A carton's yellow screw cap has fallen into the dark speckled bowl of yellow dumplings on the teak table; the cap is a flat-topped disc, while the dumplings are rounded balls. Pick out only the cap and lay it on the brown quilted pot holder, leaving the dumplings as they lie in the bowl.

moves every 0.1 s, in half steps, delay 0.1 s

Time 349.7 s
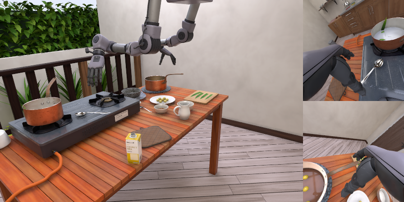C520 R536572686497600503600503506096t515488623i526605624m505606625r484606622l460602603e562514620 L423564529495600506512494599096t515512623i526395624m505394625r484394622l460398603e501517514

hold
Rm500498500
Rm500481499r501490501l500498501
Rm500456485r504458494l505476507
Rm500444462r505436467l511447495
Ri500499500m500457456r504447447l512439467
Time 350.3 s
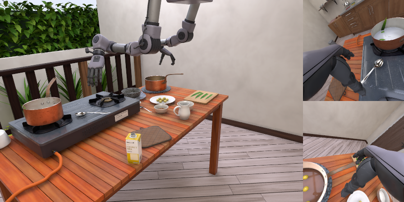C520 R536572686497600504600503506081t515488623i526605624m505563611r488565615l466577610e562514620 L423564529495600506512494599096t515512623i526395624m505394625r484394622l460398603e501517514

Rm500481467r501476456l508460453
Rm500495486r500496477l502488464
Ri500501500m500499493r500499493l499501484
Rm500500496r500500495l500501494
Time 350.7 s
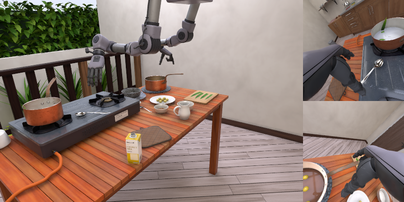C520 R536572686497600504600503506072t515488623i526605624m505544578r489540570l473538563e562514620 L423564529495600506512494599096t515512623i526395624m505394625r484394622l460398603e501517514

B501501505
B502505517
Rm500500499r500500499 B503510533
B505514549
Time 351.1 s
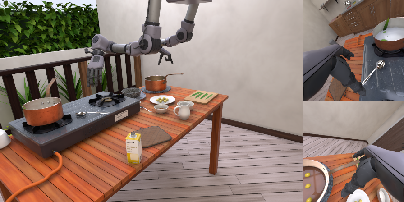C520 R528572684497600503599503510072t515488623i526605625m505544575r489540567l473538560e557514619 L423564522495600506508494600096t515512623i526395624m505394625r484394622l460398603e501517510

B506517561
B507520570
B507521573
B507521572
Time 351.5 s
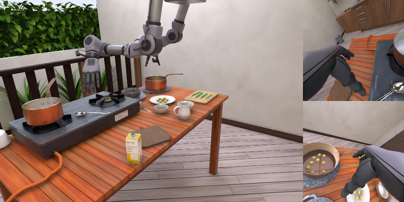C520 R497572671496600503596503529072t515488623i526605625m505544574r489540566l473538560e538514613 L424564492494600505489494599096t515512623i526395624m505394625r484394622l460398603e503517496

B506519566
B505516556
B504512543
B503507527
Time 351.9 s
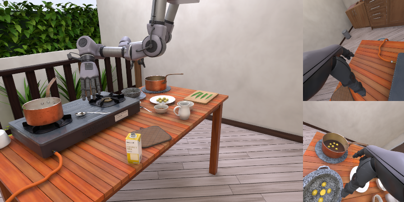C520 R472573656496600502590503544072t515488623i526605625m505544574r489540566l473538560e522514605 L430564467493600504473494596096t515512623i526395624m505394625r484394622l460398603e508517484

hold
hold
hold
hold
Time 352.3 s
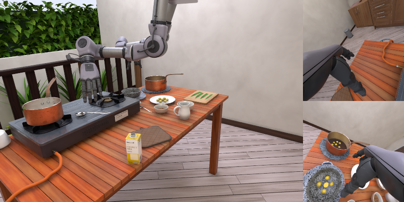C520 R470572654496600502589503546072t515488623i526605625m505544574r489540566l473538560e521514604 L431564465493600504471494595096t515512623i526395624m505394625r484394622l460398603e508517483

hold
hold
R505508508506494502500t500502501i500498501
R507518514513486506500t500506501i499494501
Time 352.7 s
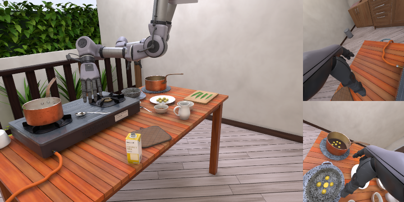C520 R470573655495600503588503547072t515488623i526605625m505544574r489540566l473538560e521514604 L430564465493600504471494595096t515512623i526395624m505394625r484394622l460398603e508517483

R514526519519478508500t500509501i499491501
R515526521522472510500t500511501i499490500
R514524519524470511500t500511501i499490500
R512520515522468510500i499490500
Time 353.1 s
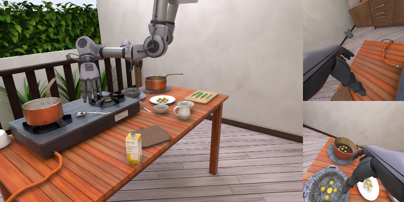C520 R472578659488598516578500562054t515499625i525592626m505544574r489540566l473538560e530517601 L430564465493600504471494595096t515512623i526395624m505394625r484394622l460398603e508517483

R509518508522466507500t500504499i499490500
R507514504520464506500t500501498i499489500
R506512499517464506500t500504499i499489500
R505512496517464506500t500508500i499490500
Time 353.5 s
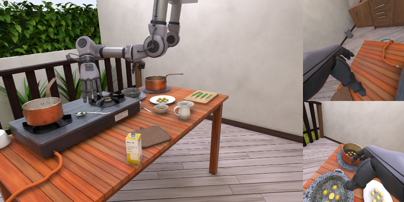C520 R473581661479595525561493579042t515505625i523579626m505544574r489540566l473538560e540518597 L430564465493600504471494595096t515512623i526395624m505394625r484394622l460398603e508517483

R504512491516464505500t500510500i500495500
R504510483515462503500t500510500i500496500
R503508478513462502500t500509500
R503510473511462502500t500501500i500495499l500500499
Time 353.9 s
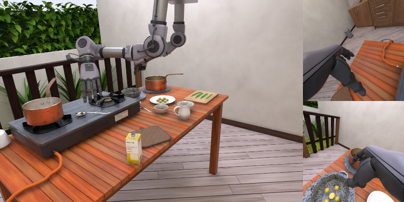C520 R474583658470591528539485591027t515516625i523573626m505544574r489540566l473538560e550518593 L430564465493600504471494595096t515512623i526395624m505394625r484394622l460398603e508517483

R502510468509462501500t501512498i499485496m500500498r500500498l500500498
R504510464507462500500t500501500i500501500m500499500r500501500l500500499
R505510467506468499500t500502500i500502501r500500501
R505508474506474499500i501509502m500500501r500500501l500500501
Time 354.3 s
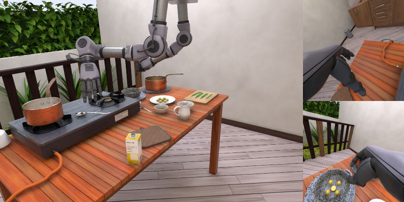C520 R474585651464590524515480597021t516521624i522569625m505543574r489540566l473538559e559517590 L431564465493600504471494595096t515512623i526395624m505394625r484394622l460398603e508517483

R501504484
R502502494500494500500
hold
hold
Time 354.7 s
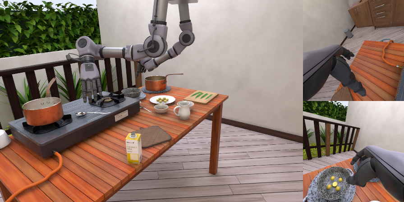C520 R474585649463590523508479597023t515520624i523572626m505544574r489540566l473538559e561517589 L430564465493600504471494595096t515512623i526395624m505394625r484394622l460398603e508517483

R500500500
hold
R500504500 L500504500
R500516500e500516500 L500516500e500516500
R500532500e500534500 L500534500e500534500
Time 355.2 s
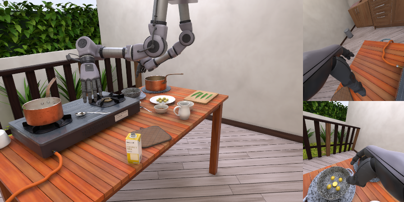C520 R474587649463590523508479597023t515520624i523573626m505544574r489540566l473538559e561518589 L430566465493600504471494595096t515512623i526395624m505394625r484394622l460398603e508518483

R500548500e499546502 L500548500e500546500
R500554500e496546502 L500552500e500544500
R499550502e496544502 L500548500e500544500
R500546500e499544502 L500546500e500544500
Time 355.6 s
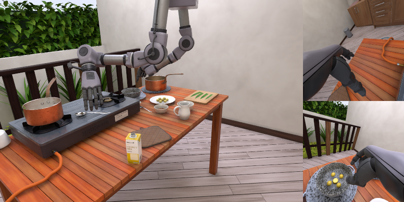C520 R474597649463590523508479597023t515520624i523573626m505544574r489540566l473538559e560527590 L430576465493600504471494595096t515512623i526395624m505394625r484394622l460398603e508527483

R500542500e501544498 L500542500e500544500
R501540498e501544498 L500542500e500544500
R500530500e505542496 L500532500e501544498
R500516500e505526496 Le501528498
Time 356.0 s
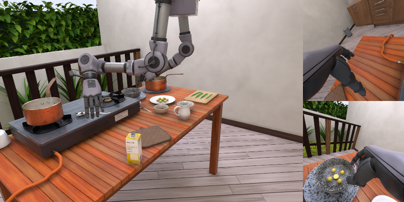C520 R474605649463590523508479597023t515520624i523573626m505544574r489540566l473538559e561536590 L430584465493600504471494595096t515512623i526395624m505394625r484394622l460398603e508536483

hold
hold
hold
hold
R482512512494500494500
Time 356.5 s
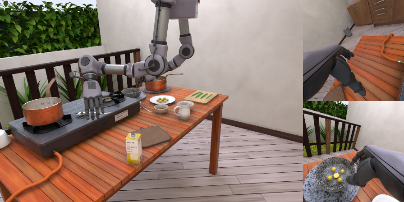C520 R474605649463590523508479597023t515520624i523573626m505544574r489540566l473538559e561537589 L430584465493600504471494595096t515512623i526395624m505394625r484394622l460398603e508538483

R463522524488498490500
R448532533482496484500
R450542532476496477500
R455554528476496475500
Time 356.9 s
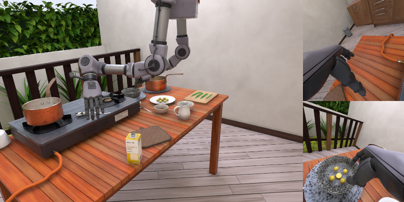C520 R467611653470595513505488599023t515520624i523573626m505544574r489540566l473538559e548538596 L430584465493600504471494595096t515512623i526395624m505394625r484394622l460398603e508538483

R461562523478496476500
R474564514485498483500
R485558505491500492500
R494548501
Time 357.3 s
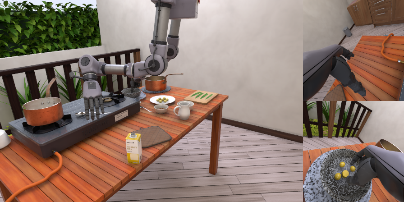C520 R460623657484599500502501600023t515520624i523573626m505544574r489540566l473538559e532537603 L430584465493600504471494595096t515512623i526395624m505394625r484394622l460398603e508538483

R497536501
R497520501
R498514499t500502500i500499500
R498508499t500506500i500495500
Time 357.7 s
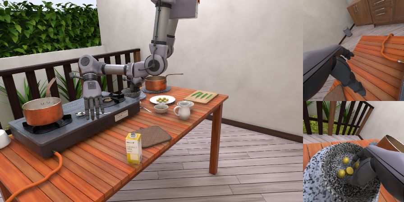C520 R460630657484599499502502600023t515520624i523573626m505544574r489540566l473538559e527536605 L430584465493600504471494595096t515512623i526395624m505394625r484394622l460398603e508538483

R500506500t499509500i499492500
Rt499510500i499490500
Rt500504499i500496499r500500499
Rt501509498i499493498m500500497r500500497l500500497
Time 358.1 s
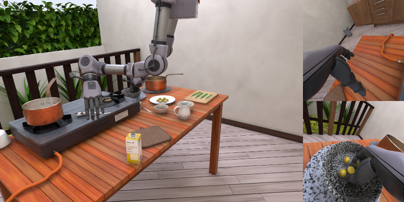C520 R459631657484599499502502600013t514527625i522565626m505544574r489540566l473538559e527536605 L430584465493600504471494595096t515512623i526395624m505394625r484394622l460398603e508538483

Ri499493497
Rt501509498m500500497r500500497
Rm500500497r500500497l500500498
R502500501m500500497l500500498
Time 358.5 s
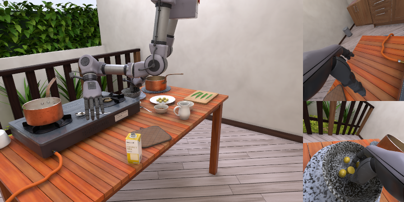C520 R460631657484599499502502600012t515528624i522565625m505544571r489540563l473538557e527536605 L430584465493600504471494595096t515512623i526395624m505394625r484394622l460398603e508538483

R503492499m500500497r500500497l500500498
R503480499t501507499i500494499m500500497r500500497l500500498
R503460499t501504499i500496499m500500497l500501498
R506442499502500501500t501503499r500501499
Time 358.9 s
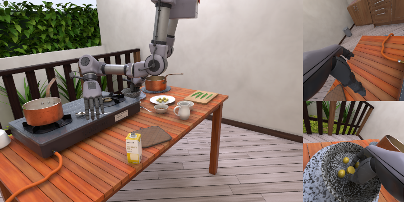C520 R460628657484599499502502600011t514528624i522565625m505544567r489540559l473538554e530537604 L430584465493600504471494595096t515512623i526395624m505394625r484394622l460398603e508538483

R511420498507500507500m500501500r500501501l500501500
R515406495515502514500t501505499m500500501
R517402492521504523500t501506499i499495499
R516406487523504527500t501507499r500501499
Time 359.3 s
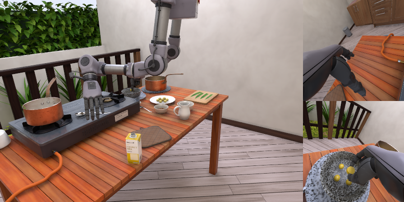C520 R462611657477597505503495600012t514527624i522565625m505544566r488541559l473539554e545538598 L430584465493600504471494595096t515512623i526395624m505394625r484394622l460398603e508538483

R521410478523504527500t501508499i499493499m500500498l500501499
R523414472523504527500i499492498r500501498l500501498
R525426469519504522500m500500497r500501498
R524446468513502516500t502508498i499491497m500501498r500501498
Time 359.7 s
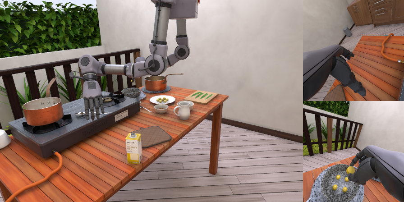C520 R466593653461590521508480598011t514528624i522565626m505544565r488542558l472540552e558537589 L430584465493600504471494595096t515512623i526395624m505394625r484394622l460398603e508538483

R514468478508500510500t502509498l500500499
hold
Rt502508498i499493498
R499500502t502505499i500496499m500500501r500499501l500500501
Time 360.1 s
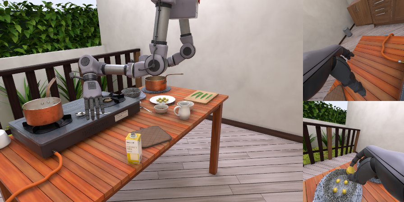C520 R468587649456586525510476597012t514528624i522565625m505545563r488543556l472540551e562536586 L430584465493600504471494595096t515512623i526395624m505394625r484394622l460398603e508538483

Rm500499502r500499502l500500502
Rm500499503r500499503l500499502 B497503505
Rm500499503l500499502 B491509515
B484516527
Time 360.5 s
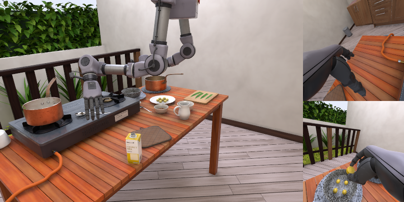C520 R468587648456586525509476597012t515528624i522565625m505544566r488542559l472539553e562536584 L431584464493600504470494595096t515512623i526395624m505394625r484394622l460398603e510538481

B477523538
B470528548
B464534558
B459538565
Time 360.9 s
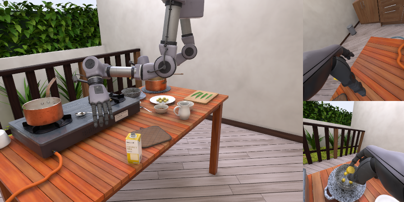C520 R463587627453586520498476597012t515528624i522565625m505544567r488542559l473539554e565536573 L448584439492600503459494591096t515512623i526395624m505394625r484394622l460398603e526538464

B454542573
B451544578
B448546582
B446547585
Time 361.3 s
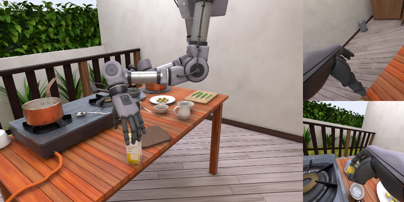C520 R462587588450586510478476595012t515528624i522565625m505544567r488542559l473539554e572536556 L486584401492600502441494581096t515512623i526395624m505394625r484394622l460398603e559538440

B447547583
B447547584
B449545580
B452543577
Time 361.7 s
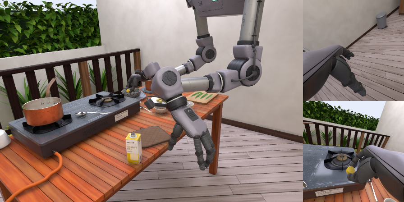C520 R470587543449586498456476587012t515528624i522565625m505544567r488542559l473539554e585536539 L539584368492600499424494565096t515512623i526395624m505394625r484394622l460398603e599538424

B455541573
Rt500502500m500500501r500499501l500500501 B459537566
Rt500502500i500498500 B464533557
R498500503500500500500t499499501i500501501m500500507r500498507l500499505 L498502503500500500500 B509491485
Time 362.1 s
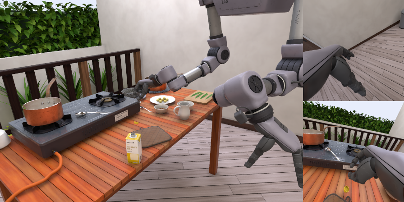C520 R485587509451586488440476576005t516533624i522561624m505544567r488541560l473539554e598536528 L587584351492600498413494548096t515512623i526395624m505394625r484394622l460398603e633538418

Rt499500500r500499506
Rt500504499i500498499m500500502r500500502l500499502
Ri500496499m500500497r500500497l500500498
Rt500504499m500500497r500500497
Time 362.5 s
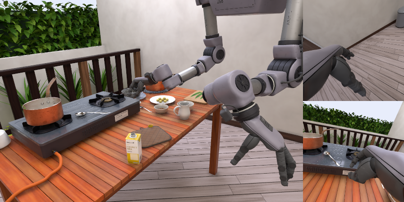C520 R477586519449586491444476579002t515535624i522560624m505544572r489540565l473538558e592536532 L570584356491600498415493553096t515512623i526395624m505394625r484394622l460398603e620538419

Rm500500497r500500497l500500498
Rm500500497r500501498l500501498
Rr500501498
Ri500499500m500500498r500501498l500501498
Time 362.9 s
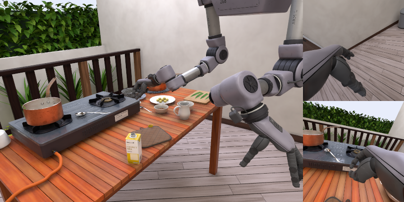C520 R481587517450586490443476579000t515537623i521557624m505544568r489541561l473538555e593536532 L575584354492600498415494552096t515512623i526394624m505394625r484394622l460398603e621538419

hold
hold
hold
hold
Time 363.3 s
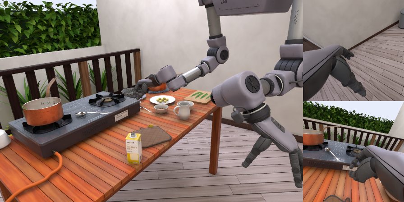C520 R481587517450586490443476579000t515537623i521556624m505544567r488541559l473539554e593536532 L575584354492600498415494552096t515512623i526394624m505394625r484394622l460398603e621538419

hold
hold
R512508503
R524518506501498498500t500495501i501505501m500500502r500500502l500500502
R543530511502496497500t500487501i501512501m500500505r500499505l500499504
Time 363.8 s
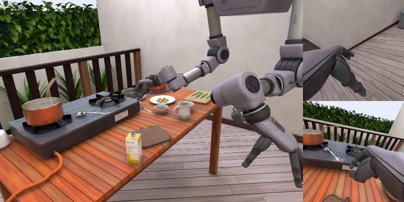C520 R483589518451586490443476579000t515537623i521557624m505544567r488541559l473539554e595536532 L575584354492600498415494552096t515512623i526394624m505394625r484394622l460398603e621538419

R552536515504494498500t500484501i502515501m500500506r500499507l500499505
R566546519505492496500t500487501m500500505r500499505l500499504
R577554521506490494500m500500503
R581556522506490494500
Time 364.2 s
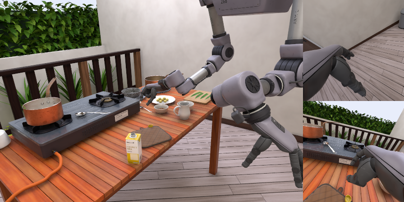C520 R496598521454588491438475575022t515521624i523572625m505543574r489540566l473538559e603533537 L575584354492600498415494552096t515512623i526394624m505394625r484394622l460398603e621538419

R580556521506490494500
R567548518505492496500
R552538515504494498500
R534524510
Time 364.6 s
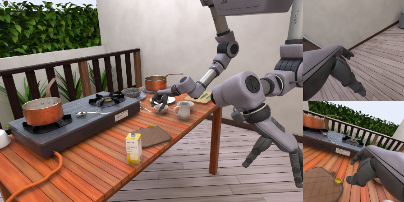C520 R510608525457590492434474570023t515520625i523572625m505543574r489540566l473538559e610530541 L575584354492600498415494552096t515512623i526394624m505394625r484394622l460398603e621538419

R517512506
R506504502
hold
hold
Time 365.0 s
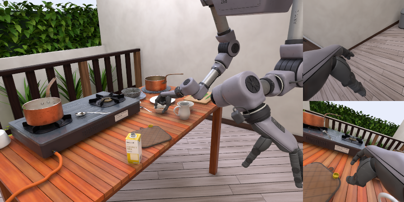C520 R513609526457590492433474570023t515520625i523572625m505543574r489540566l473538559e611530542 L575584354492600498415494552096t515512623i526394624m505394625r484394622l460398603e621538419

R486506500495496492500
R472512503488494485500
R461516505482494481500
R462518504480494480500
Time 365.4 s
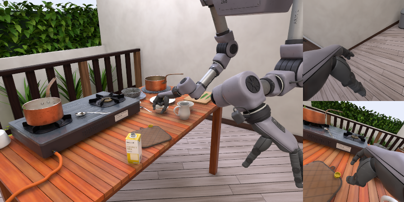C520 R508612526465592484430485569023t515520625i523572625m505543574r489540566l473538559e607531544 L575584354492600498415494552096t515512623i526394624m505394625r484394622l460398603e621538419

R465520503479492477500
R467522503479492477500
R470524502478492476500
R474528500478492476500
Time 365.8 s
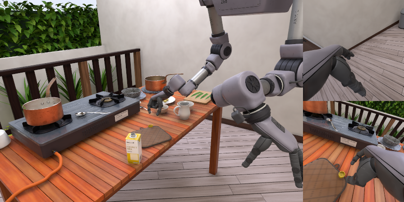C520 R502616526481593468425507566023t515520625i523572625m505543574r489540566l473538559e599533547 L575584354492600498415494552096t515512623i526394624m505394625r484394622l460398603e621538419

R479534496479492477500
R483540494481492478500
R488546490488494482500
R493548488492498490500
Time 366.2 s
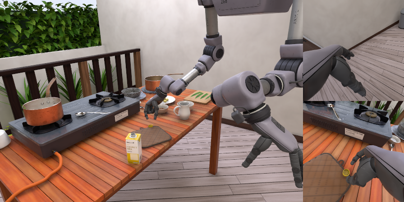C520 R499624524496589455424527559023t515520625i523572625m505543574r489540566l473538559e589535548 L575584354492600498415494552096t515512623i526394624m505394625r484394622l460398603e621538419

R499542487
R499532490
R500522493
R501514496501500498500t500503500
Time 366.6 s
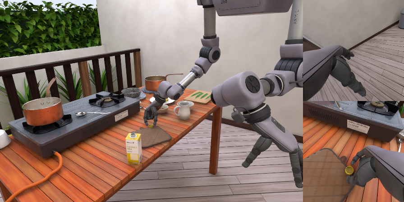C520 R498631522497588453424529559023t515520625i523572625m505543574r489540566l473538559e585537544 L575584354492600498415494552096t515512623i526394624m505394625r484394622l460398603e621538419

R501508498t500507500i500496501
R498504499t500510500i500493501
Rt500505500i499490500
Rt500505500i500494500
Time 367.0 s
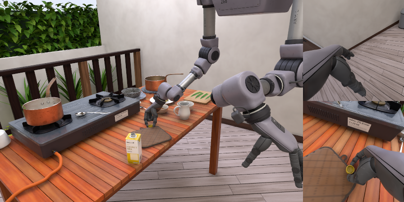C520 R498632522498588453425529559013t515527625i522566626m505543574r489540566l473538559e584537543 L575584354492600498415494552096t515512623i526394624m505394625r484394622l460398603e621538419

Rt500502499i500497499
Rt500507498i499494498m500500499r500500499l500500499
Rt501510497i499490497m500500497r500500497l500500497
hold
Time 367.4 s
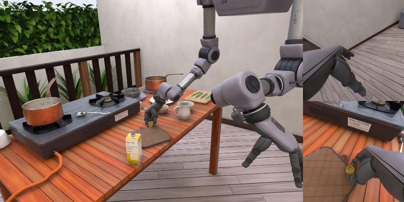C520 R498632522498589454425529559011t515528624i522564626m505543573r489540565l473538558e584537543 L575584354492600498415494552096t515512623i526394624m505394625r484394622l460398603e621538419

Rm500500497r500500497
R500492500m500500497r500500497l500500498
R501480498m500500497l500500498
R502466494504496505500m500500497r500500497l500500498
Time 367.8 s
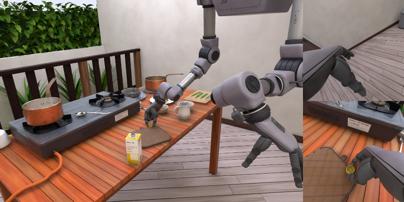C520 R498631522498589454425529559011t514528624i522564626m505543569r489540561l473538555e585537544 L575584354492600498415494552096t515512623i526394624m505394625r484394622l460398603e621538419

R500458486507492507500m500500497r500501497l500501498
R500460474511488509500
R500466464512488510500m500500497r500501497l500501498
R502474453513488513500
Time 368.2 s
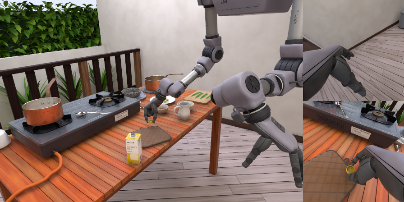C520 R498623517496591460419520555011t514528624i522564626m505543566r488541558l473539553e590536542 L575584354492600498415494552096t515512623i526394624m505394625r484394622l460398603e621538419

R503480452513488513500
R501486451511488512500m500501498r500501499l500501498
R501490455509490508500
R501496469
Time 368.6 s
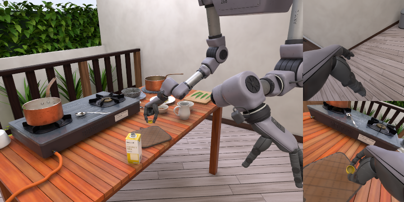C520 R498620508491594467414509550011t514528624i522564626m505544563r488542556l472540551e593536534 L575584354492600498415494552096t515512623i526394624m505394625r484394622l460398603e621538419

R500498488502498501500
hold
hold
R501512477501498503500
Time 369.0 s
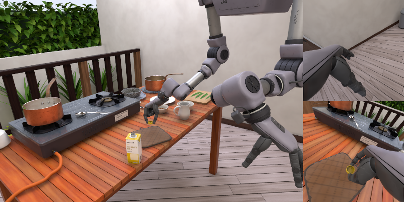C520 R498619506491594468413509549011t514528624i522564626m505544563r488542556l472540551e593536533 L575584354492600498415494552096t515512623i526394624m505394625r484394622l460398603e621538419

R502526456504496505500
R501540451506494506500
R501544462504494505500
R498542477
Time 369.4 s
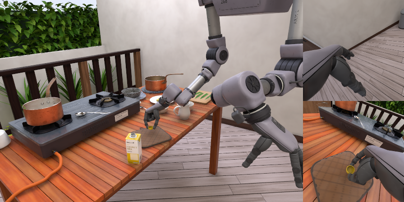C520 R498626498489595471411504546011t514528624i522564626m505544563r488542556l472540551e589537527 L575584354492600498415494552096t515512623i526394624m505394625r484394622l460398603e621538419

R498532489
R498522496
R498514499
hold
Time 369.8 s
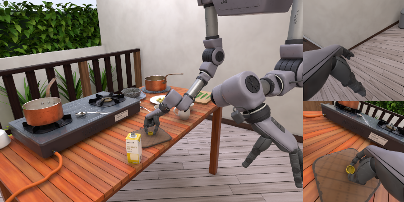C520 R498631496488595471411503546012t514528624i522564626m505544563r488542556l472540551e585538527 L575584354492600498415494552096t515512623i526394624m505394625r484394622l460398603e621538419

hold
Rt503509498r500501500l500501500
hold
R500500500
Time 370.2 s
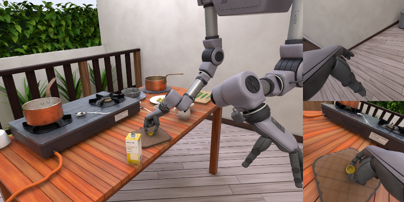C520 R498631497489595470411504546011t514528624i522564626m505544563r488543556l472540551e585538527 L575584354492600498415494552096t515512623i526394624m505394625r484394622l460398603e621538419

hold
hold
hold
hold
hold
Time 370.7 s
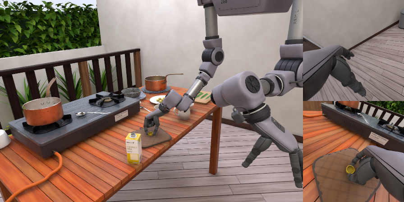C520 R498631497489595470411504546012t515528624i522564626m505544563r488543556l472541551e585538527 L575584354492600498415494552096t515512623i526394624m505394625r484394622l460398603e621538419

hold
hold
Rt501508498
Rt501504500i500496499
Rt500499500i500501500
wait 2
Rt500499500i500501500
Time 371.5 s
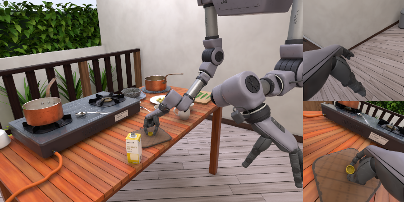C520 R498631497489595470411504546014t515527624i522566626m505544563r488543556l472541551e585538527 L575584354492600498415494552096t515512623i526394624m505394625r484394622l460398603e621538419

Rt500498500
Rt500496500i500503500
Ri500503500
Rt500498500i500503500
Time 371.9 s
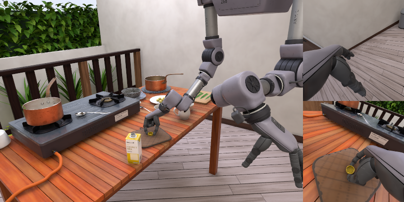C520 R498631496489595470411504546017t515524624i522567626m505544563r488543556l472541551e585538527 L575584354492600498415494552096t515512623i526394624m505394625r484394622l460398603e621538419

Rt500501500
R502494501t500498500i500506499m500499502r500499502l500499502
R502484504t500494500i501509499m500499506r500499505l501498505
R503464502502502504500t500490500i501510499r500499505l501497505
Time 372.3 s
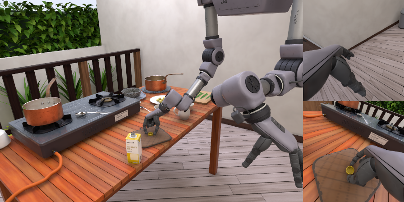C520 R498630497489595470411504546022t515522624i523574625m505544565r488542558l472539553e586538527 L575584354492600498415494552096t515512623i526394624m505394625r484394622l460398603e621538419

R503444502504504512500t500488500i501509500m500500506r500499505l500498506
R498428499503506521500i501506500m500500506r500499505
R496424495504508527500i500504501r500498504l500500503
R492422490505510529500r500499503
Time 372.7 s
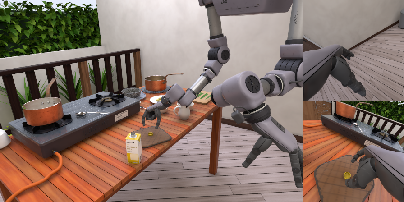C520 R497616497476593474413491549038t515510624i524583625m505543573r489541564l473538558e595536527 L575584354492600498415494552096t515512623i526394624m505394625r484394622l460398603e621538419

R490424489504510531500l500500501
R487430487503510528500m500500501
R486438488504508524500
R488456490502504516500
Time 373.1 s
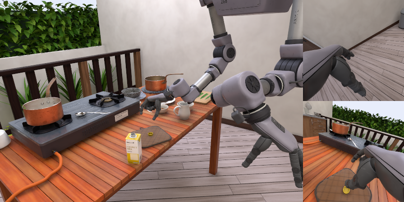C520 R495602495457588479420474554039t515510624i524584626m505543574r489540566l473538559e600534526 L575584354492600498415494552096t515512623i526394624m505394625r484394622l460398603e621538419

hold
hold
hold
hold
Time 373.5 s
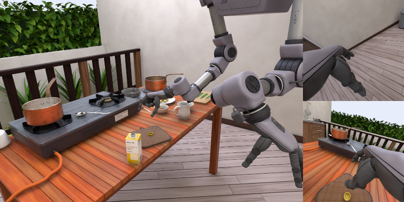C520 R494599494454587479421471555039t515510624i524584626m505543574r489540566l473538559e601534526 L575584354492600498415494552096t515512623i526394624m505394625r484394622l460398603e621538419

hold
hold
hold
hold
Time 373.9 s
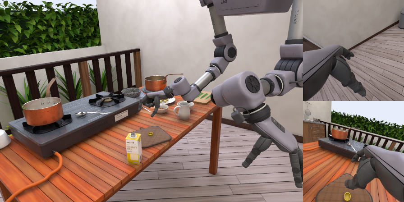C520 R494599494454587479421471555039t515510624i524584626m505543574r489540566l473538559e601534526 L575584354492600498415494552096t515512623i526394624m505394625r484394622l460398603e621538419

hold
hold
hold
hold
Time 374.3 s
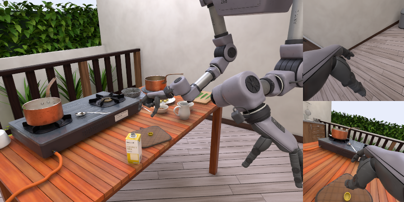C520 R494599494454587479421471555039t515510624i524584626m505543574r489540566l473538559e601534526 L575584354492600498415494552096t515512623i526394624m505394625r484394622l460398603e621538419

done
